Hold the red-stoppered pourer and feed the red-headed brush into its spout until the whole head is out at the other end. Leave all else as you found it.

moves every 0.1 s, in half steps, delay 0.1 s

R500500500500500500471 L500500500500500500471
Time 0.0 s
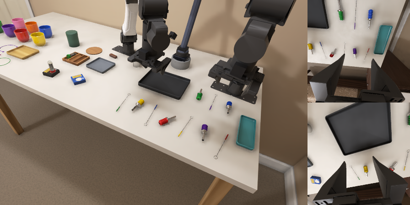C542 R509593408500600502585501447075 L566579364500600501584501446075

R502502486497504501500 L502508487
R507504463493508501500 L500518469498502499500
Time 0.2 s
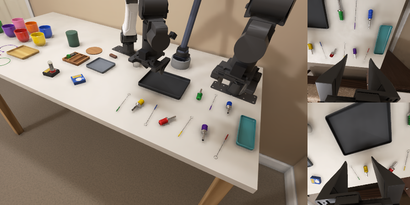C542 R509593408500600502585501447047 L566579363500600501584501446046

R514506429486518502500 L498540444497502496500
R523508398479526501500 L498562421498504495500
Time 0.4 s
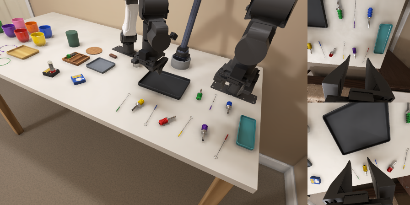C542 R509593405500600500583500445046 L566580361500600500584500446046

R526512377473534500500 L501582414501504494500
R528516369471536500500 L508596419503504493500
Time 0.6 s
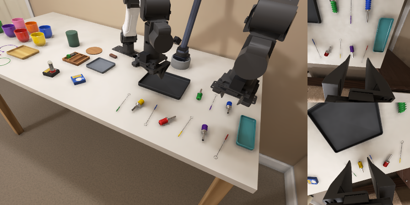C542 R512594394500600491577495437046 L566588353502600501583499445046

R528522367470540497500 L514604429503504493500
R528528367469542496500 L517608442
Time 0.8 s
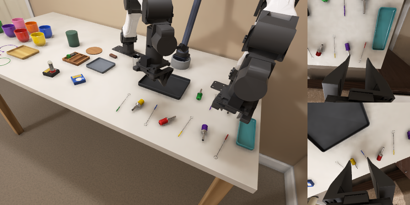C542 R515595383499599483570489429046 L567596347504600501583497444046

R526536377469540494500 L517598459503502495500
R519544387472538493500 L516578477
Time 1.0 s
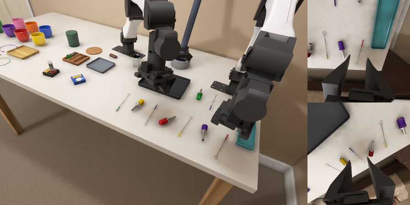C542 R517597373498597474560481423046 L568604343505600501583497444046

R513546413477530493500 L510550489
R509538444485522495500 L508528497
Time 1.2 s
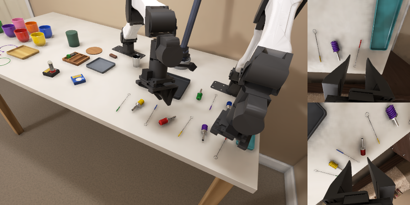C542 R518600365497595468552474419046 L568608341505600501582497444046

R502528468490512497500 L505516498
hold
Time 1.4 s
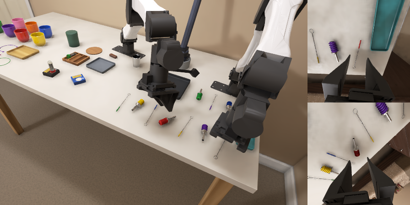C542 R519601361498593463548468418046 L568609341505600501582496444046

R496526498
hold
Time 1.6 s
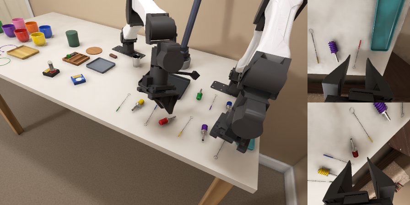C542 R519602361498593463548469418046 L568609341505600501582497444046

L504508500
R497514501504502502500 L504504502
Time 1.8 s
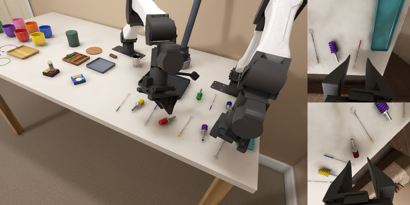C542 R519602361498593463548469418046 L568609341505600502582497444046

hold
L503504499
L503504499
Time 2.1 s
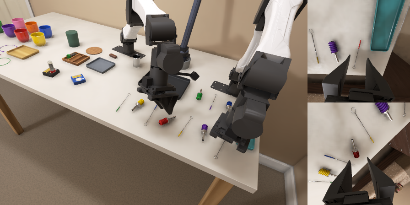C542 R519603362497593464548470418046 L568609341505600502582497443046

hold
R497508496502502501490 L503502499500500500476
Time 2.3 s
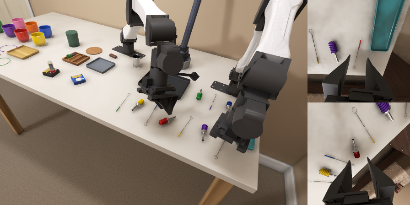C542 R519603362497593464548470418046 L568609341505600502582497443046

R498518495 L500510500
R496532494503504499500 L495522502503502499500
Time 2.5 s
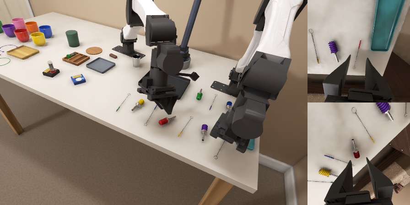C542 R519603362497593464548470418036 L568609341505600501582497443022

R494548490 L492536503
R493562488504506497500 L491546505
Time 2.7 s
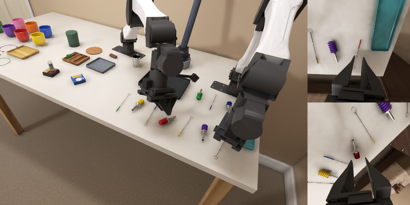C542 R519605361498593464548469418036 L568611341505600501582497443022

R491566491 L493544505
R491558496 L496536505
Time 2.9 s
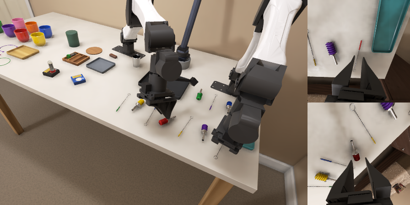C542 R519609360498593464546469417036 L567614341505600502582497443022

R494546499 L498528504
R496536500 L498526504
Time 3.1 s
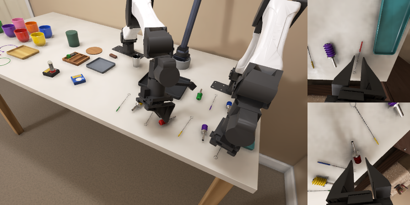C542 R518612359498593464546470417036 L567616341505600502582497443022

R497530501 L497524505
R497526501 L497524505
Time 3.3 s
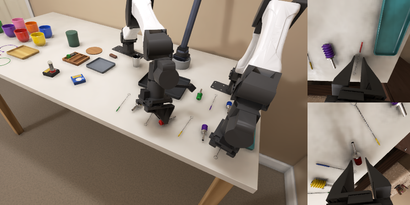C542 R518613359498593464546469417036 L567617341505600502582497443022

R497526501 L497524505
L499528506
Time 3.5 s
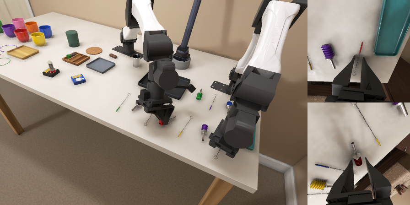C542 R518614359497593464546469417036 L567617341505600502582496443022

L499530506
R497520501503502499464 L499530506502500501478
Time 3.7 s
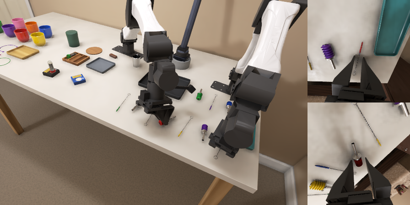C542 R518614359497593465546470417036 L567617341505600501582496443022

hold
hold
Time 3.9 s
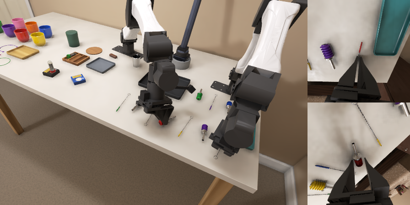C542 R518614359497593465546470416021 L567617340505600501582496443001

hold
R497516501
R499498502501500498500 L495510506
R501468503499500497500 L493482501501500503500
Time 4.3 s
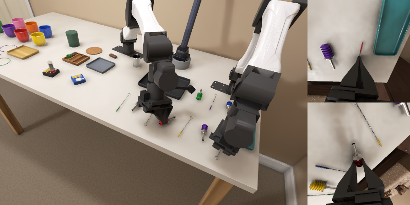C542 R518614359498593465546470417019 L567617341505600500582496443000

R502442505496500498500 L492456498
R501420507496500498500 L491430496
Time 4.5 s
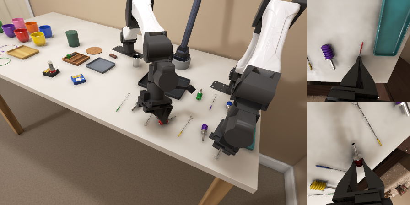C542 R518613360497594466546471416019 L567616342506600503582497443000

R501418503 L490430493
R504430497 L492446494
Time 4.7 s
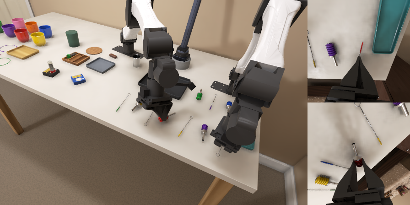C542 R518609361497594467546472416019 L567611341506600503582497443000

L493470497
L492484498496500503500
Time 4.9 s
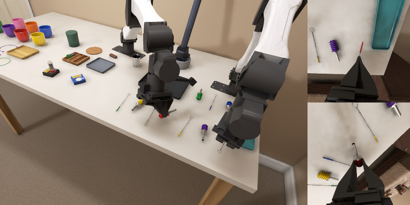C542 R518607361497594466546471416019 L567608341505600502582497443000

hold
hold
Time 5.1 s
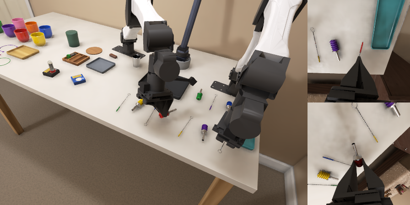C542 R518607361497594466546471416019 L567608341505600501582496443000

R492468498496504498500 L484488492490496502500
R473468500500510496500 L467484480479492501500
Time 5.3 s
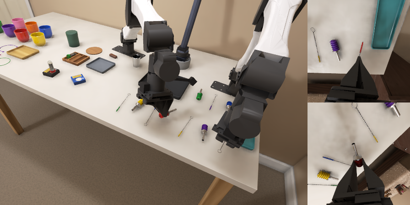C542 R517607361497594466546471416019 L566608341505600501582496443000

R448462511504520495500 L437476470466486501500
R419454516509530495500 L409464463452478503500
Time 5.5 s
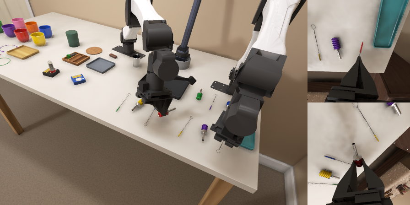C542 R515605362496595468543472414019 L563607339506600494584492446000

R397458526513540495500 L389446464445472509500
R385470531514544494500 L381428471443470517500
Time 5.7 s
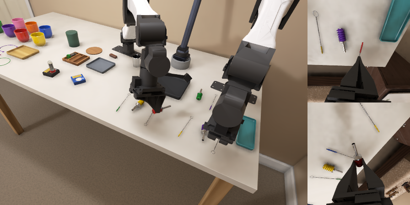C542 R506602363494596471533475409019 L554605336507598480588485454000

R383482539514546494500 L378434481445470522500
R384490546514548494500 L375458493447470528500
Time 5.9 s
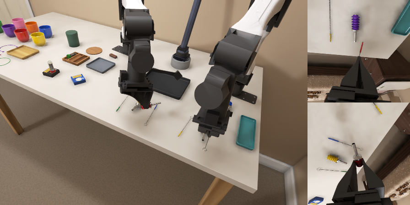C542 R496601365492597476520478405019 L545600335504594466592483464000

R385490554514548494500 L370478502450468536500
R388490557514550494500 L367486509451468543500
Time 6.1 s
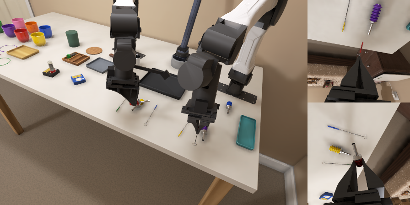C542 R487601369490598482506482402019 L534598334500588453596487475000

R390488562512550493500 L372488521454470549500
R391486570512552493500 L374486531459472553500
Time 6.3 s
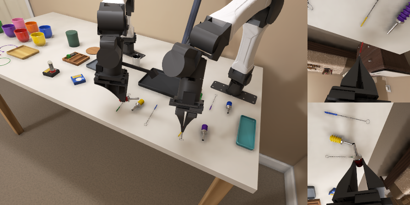C542 R477601374489599487492486401019 L523598335493580441599497485000

R395484576512552493500 L379482539463472558500
R401482581512552493500 L383474544468474562500
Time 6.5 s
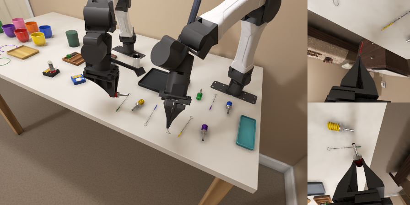C542 R468601380489599492477490403019 L512597338486572432599511492000

R412482582512550493500 L389472551471476566500
R423482581512548493500 L396470559474478567500
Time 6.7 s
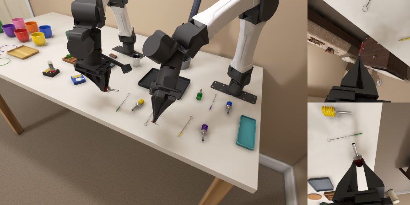C542 R460600386490599498463494407019 L502595342479563425596529497000

R438484568510540494500 L404480565480480568500
R457488553507530495500 L414496572486482566500
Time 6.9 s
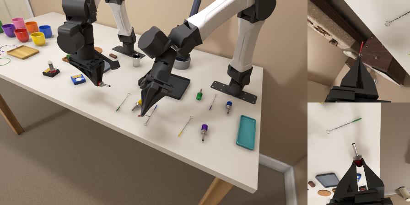C542 R454599392492600502451498413019 L494594348472553420588547500000

R475490534504520495500 L426510575490482566500
L435520580494484568500
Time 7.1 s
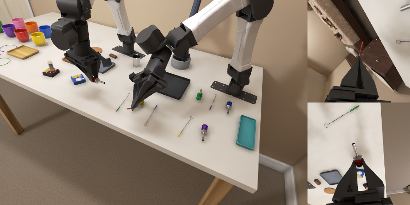C542 R451599395493600505446500416019 L487593354466544417577564503000

L446528585497486567500
L455530589500488569500
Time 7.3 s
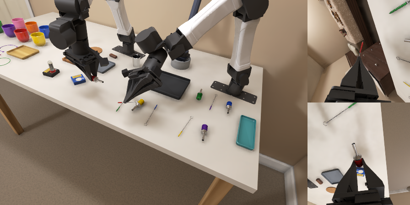C542 R450599396493600505445501417019 L481594361462535415562578504000

L462522588504490566500
L468510585505492563500
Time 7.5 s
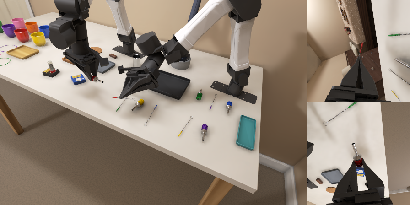C542 R450599396493600505445501417019 L478596368458528414545589507000

L471496570503494553500
L473488556503496539500
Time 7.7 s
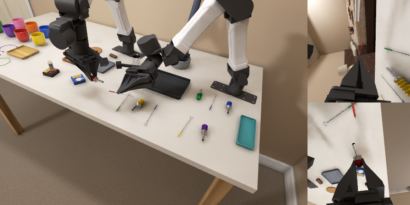C542 R450599396493600505445501417019 L476596373456523413533594508000

L481490535502498523500
L489496519501498512500
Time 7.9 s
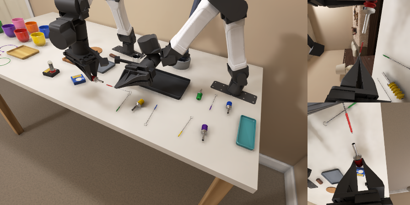C542 R450599396493600505445501417019 L473594378454519413522597510000

hold
hold
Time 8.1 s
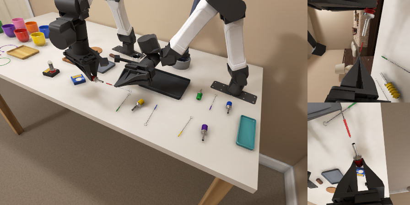C542 R450599396493600505445501417019 L473594379454518413521597510000

L496496500
R504494502498500499500 L498496499501500503500
hold
R501494503
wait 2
R512492499496500494500 L497492501497502501500
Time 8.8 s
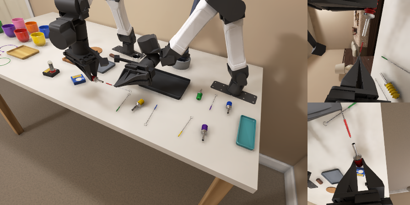C542 R450599396493600505445500417019 L473594379454518413520597510000

R520492496496500489500 L496488500494502499500
R517492497 L495488502
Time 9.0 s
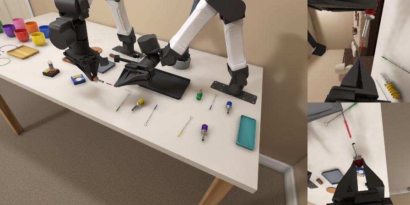C542 R452598395495600504445501417019 L473594379454517413521597508000

R510494498496502494500 L497492501
hold
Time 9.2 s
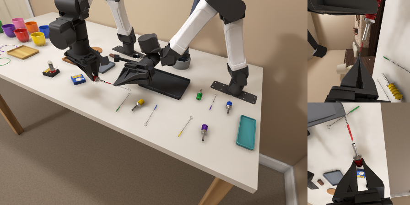C542 R452598395497600504445502417019 L473593379453517413521597507000

R503498499498500499500 L500496500
hold
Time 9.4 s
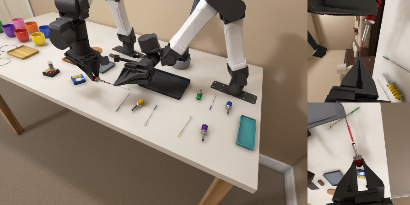C542 R452598395497600504445502417019 L473593379453517413521597507000

hold
R502496501498498499500
R502496501498496499500
L493498505502506501500
L488502512502510501500
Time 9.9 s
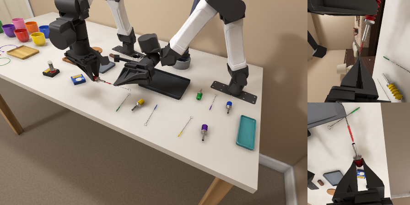C542 R452598395498600504446502416019 L473593379453517413521597507000

L484506519503508499500
L483508516501500498500
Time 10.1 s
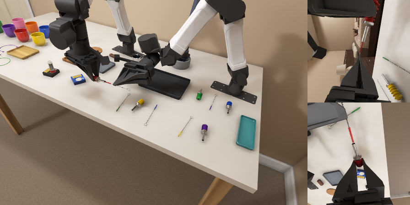C542 R452598395498600504446502416019 L472593380451518415522597508000

L473510520499496497500
L463512526
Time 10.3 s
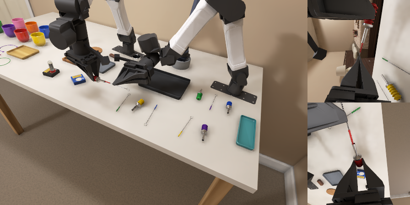C542 R452598395498600504446502416019 L471594381451518414522597508000

L464514525
L471514519
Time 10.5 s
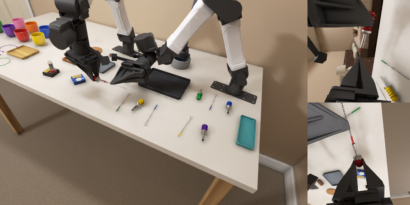C542 R452598395498600504446502416019 L468594383452518414522597507000

L481512511
hold
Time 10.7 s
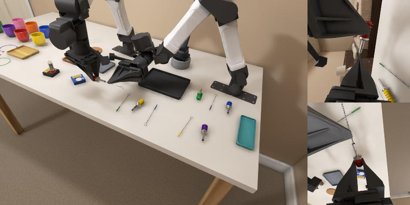C542 R452598395497600504446502416019 L465595385452517414522597508000

hold
L496508503499498497500
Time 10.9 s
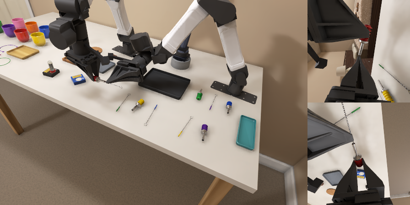C542 R452598395497600504446502416019 L465595385452517414522597507000

hold
hold
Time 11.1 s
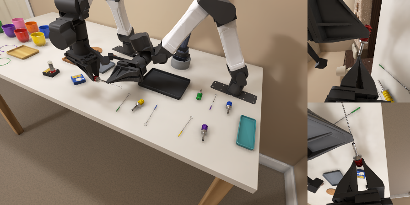C542 R452598395497600504446502416019 L465595385452517414522597507000

L499508502499500497512
hold
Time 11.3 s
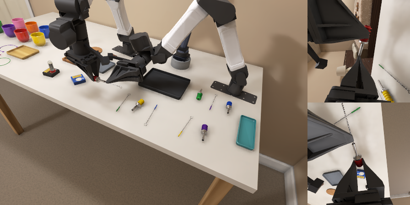C542 R452598395497600504446502416019 L465595385452517414522597507001

hold
hold
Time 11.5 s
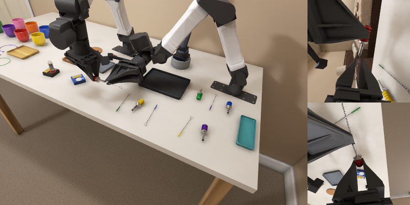C542 R452598395497600504446502416019 L465595385452517414522597507012

L501508498501500498526
L514498480500500500500
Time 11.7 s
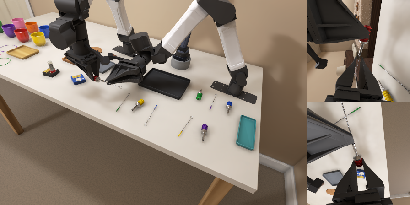C542 R452598395497600504446502416019 L465595385453517414522597507035

L530490461501500503500
L554484439
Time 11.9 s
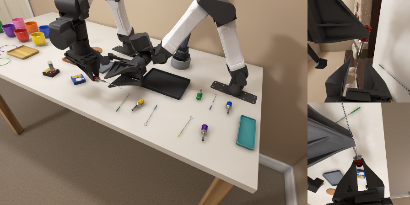C542 R452598395497600504446502416019 L465595383452517414522597507038

L567478426
L567474430
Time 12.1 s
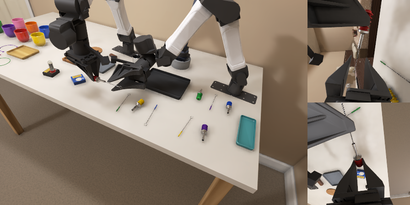C542 R452598395497600504446502416019 L470595378453518414523597508038

L558474444
L546480460
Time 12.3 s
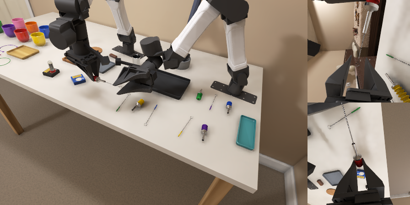C542 R452598395497600504446502416019 L477593371453518414522597508038

L531486473
L519492485
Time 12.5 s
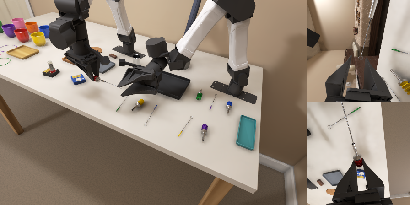C542 R452598395497600504446502416019 L480593369453518414522597508038

hold
hold
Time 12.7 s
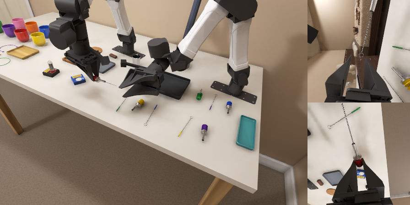C542 R452598395497600504446502416019 L480593368453518414522597508038

L504490497499500502462
hold
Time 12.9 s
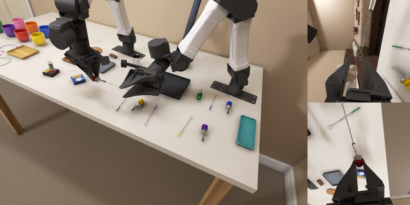C542 R452598395497600504446502416019 L481593368453518414522597508025

hold
hold
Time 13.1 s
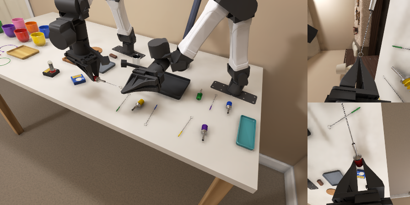C542 R452598395497600504446502416019 L481593368453518414522597508000

L500490500
L489498508
L475506519500500500500
L457512528
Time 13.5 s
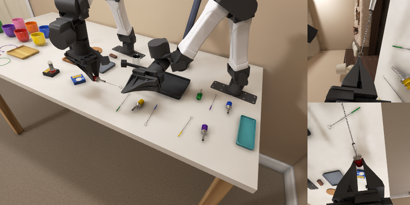C542 R452598395497600504446502416019 L480593369453518414522597508000

L442516538
L437520543
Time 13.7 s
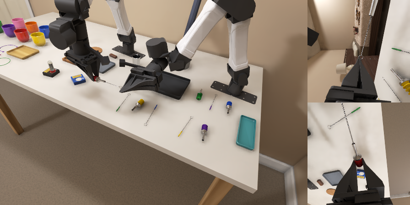C542 R452598395497600504446502416019 L477593371453517414521597508000

L438522541
L442522537499500497500
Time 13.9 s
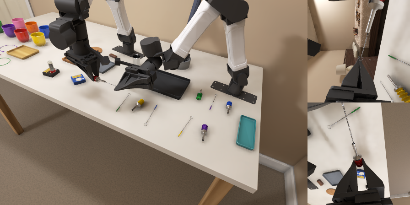C542 R452598395497600504446502416019 L471594374452517414521597508000

L449520531
L460516523
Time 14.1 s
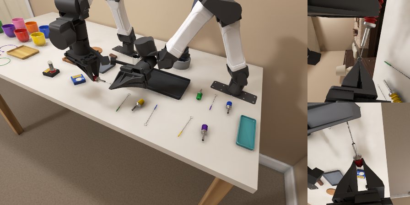C542 R452598395497600504446502416019 L467596377452517414522597508000

L473512516
L484508510
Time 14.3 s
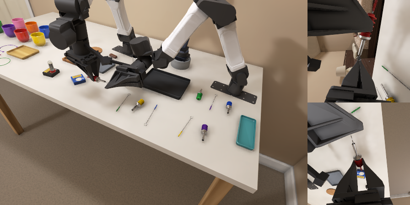C542 R452598395497600504446502416019 L464596379452517414522597507000

hold
hold
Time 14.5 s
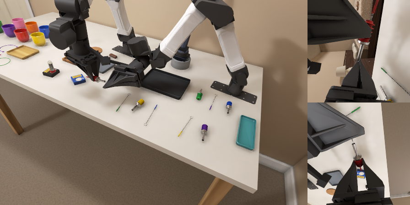C542 R452598395497600504446502416019 L463596379453517414522597507000

L511494490501498503500
L533482474500496504540
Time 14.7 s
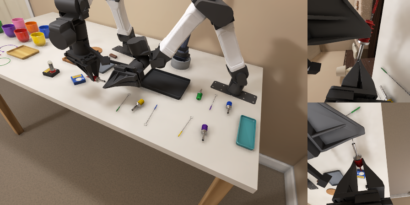C542 R452598395497600504446502416019 L463596379453517413522597507000

L561476447500490504540
L581472424501484503539
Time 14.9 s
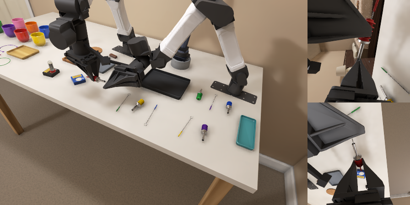C542 R452598395497600504446502416019 L465596377454517413521597508022

L588468405501478503500
L591468399500476504500
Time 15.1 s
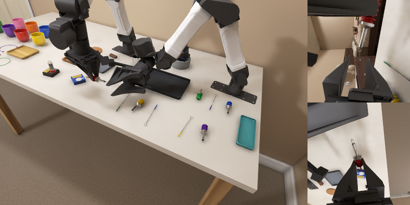C542 R452598395497600504446502416019 L472595370459517411522597509050

L592474400498476504500
R504496497498498499500 L594480401499474502500
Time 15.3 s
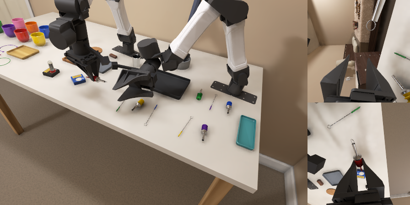C542 R452598395497600504446502416019 L480593361465517408520597510050

R513498482496490503500 L596482402499474502500
R525500461493480505500 L598482403499474502500
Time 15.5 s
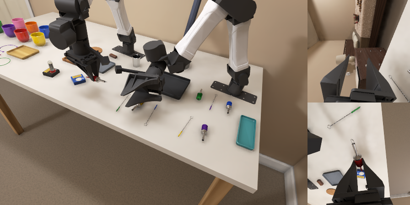C542 R453598395497600504446502416019 L488592353472517405520597512050

R550500433489466508500 L602482407499472502500
R573502413485454508500 L606484413499472502500
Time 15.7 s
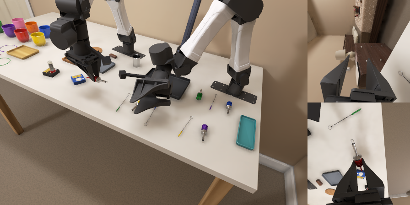C542 R455598392496600502451499413019 L496591345480517403519597513050

R593504407484446510500 L610484420499472502500
R606504409484444510500 L615484422499472502500
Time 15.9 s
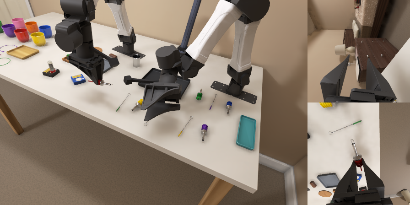C542 R459598387494600498460496409019 L502590339486517402518597514050

R613504417484444510500 L620482427499470502500
R617506423482446509500 L622482432499470502500
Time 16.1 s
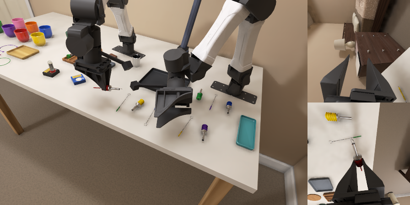C542 R470598378492599491479489403019 L514589331497517402516597516050

R622510435482446509500 L623488437499470502500
R628514442482448509500 L628494442499470502500
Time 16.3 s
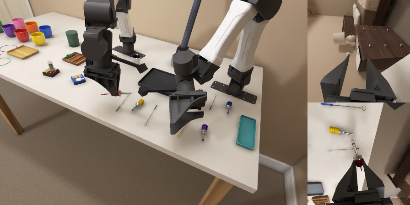C542 R480598372491598484495484401019 L524588325505516402514598517050

R632514448484448510500 L630498447500470500500
R633518453484450510500 L629496453500470500500
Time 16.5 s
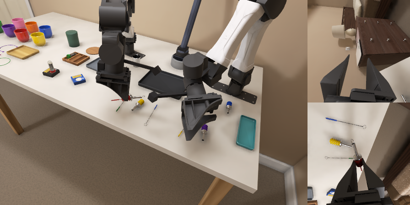C542 R491599367492597478510479403019 L535588320514517402512597518050

R630528460482452509500 L623492461499470502500
R622544472483456507500 L613492472499472502500
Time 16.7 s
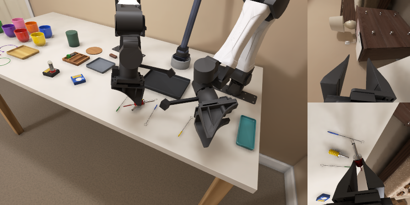C542 R502600364493596473524475406019 L546588316523517404511597520050

R602562482488464507500 L588494483499480502500
R579576492493472505500 L562496490500486500500
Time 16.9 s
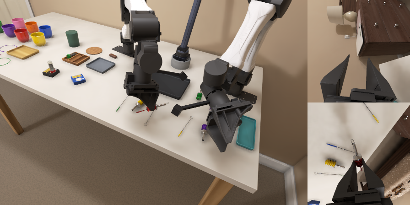C542 R512603362495594467536471411019 L555587314531517406509598520050

R551576500499480506500 L536498495500492500500
R529564505 L519498498
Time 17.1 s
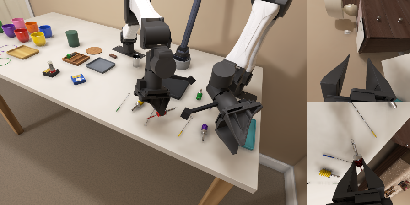C542 R518608361497593464543469415019 L559587313535517408508598520050

R512548503
R504538502
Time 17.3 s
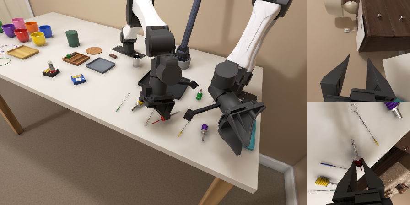C542 R520612361497593464546470416019 L560587312535517408508598521050

R499536502
R498534504
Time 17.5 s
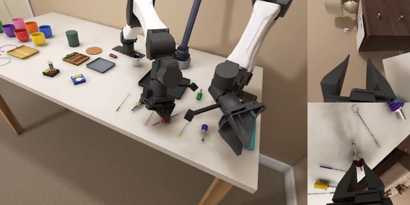C542 R521613361497593464546470416019 L560587312536517408508597521050

hold
hold
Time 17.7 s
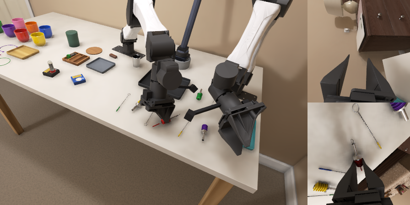C542 R521614361497593464546470416019 L560587312536517408508597521050

hold
R500500500500500500500
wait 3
R500500500500500500513
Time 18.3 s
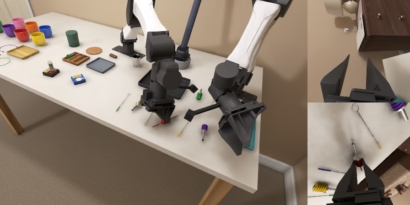C542 R521614360497593464546469417019 L560587312536517408508597521050

hold
hold
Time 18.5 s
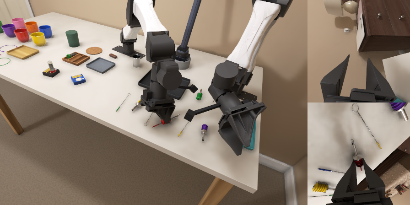C542 R521614360498593463545468417032 L560587312536517408508597521050

hold
R499502506502500501508
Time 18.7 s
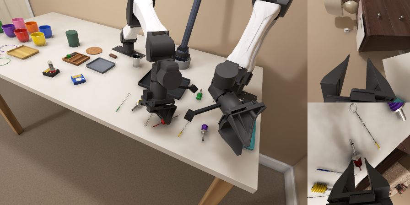C542 R521614360498593463545468417032 L560587312536517408508597521050

R497484505504498502500
R490462511504500502500
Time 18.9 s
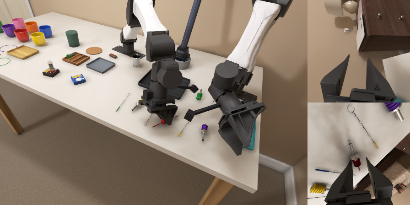C542 R521614359498593462545467417040 L561587312536517408508597521050

R496432513
R500414518498500499535
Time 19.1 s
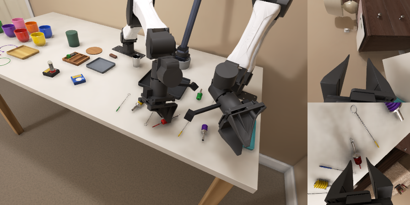C542 R521610361497593464546469416040 L561587312536517408508597521050

R499400521
R499390521494502499500
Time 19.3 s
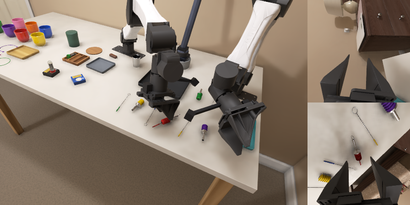C542 R520605363497594466546471416075 L561587312536517408508597521050

R500400518
R504422515
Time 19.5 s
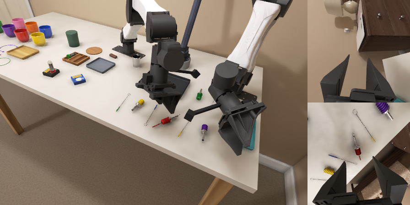C542 R520599364497594465545470416075 L561587312536517408508597521050

R504448511496500500500
hold
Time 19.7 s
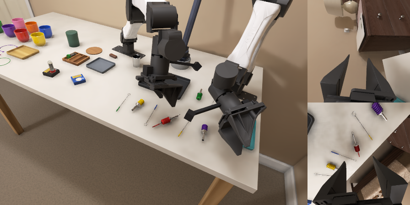C542 R520594366497593464545469416075 L561587312536517408508597521050

hold
hold
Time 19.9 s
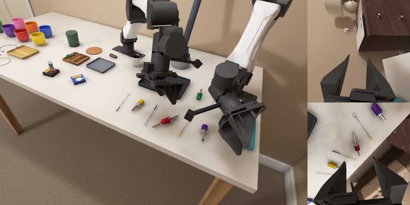C542 R520593366497593464545469416075 L561587312536517408508597521050

hold
hold
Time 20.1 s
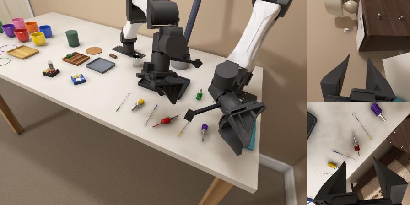C542 R520593366497593464545469416075 L561587312536517408508597521050

hold
hold
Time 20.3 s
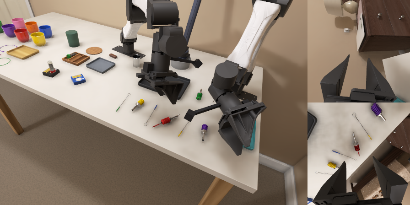C542 R520593366497593464545469416075 L561587312536517408508597521050

hold
hold
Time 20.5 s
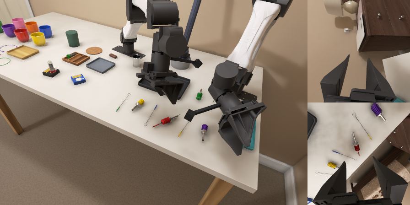C542 R520593366497593464545469416075 L561587312536517408508597521050

hold
hold
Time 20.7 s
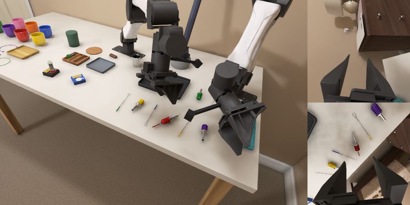C542 R520593366497593464545469416075 L561587312536517408508597521050

done
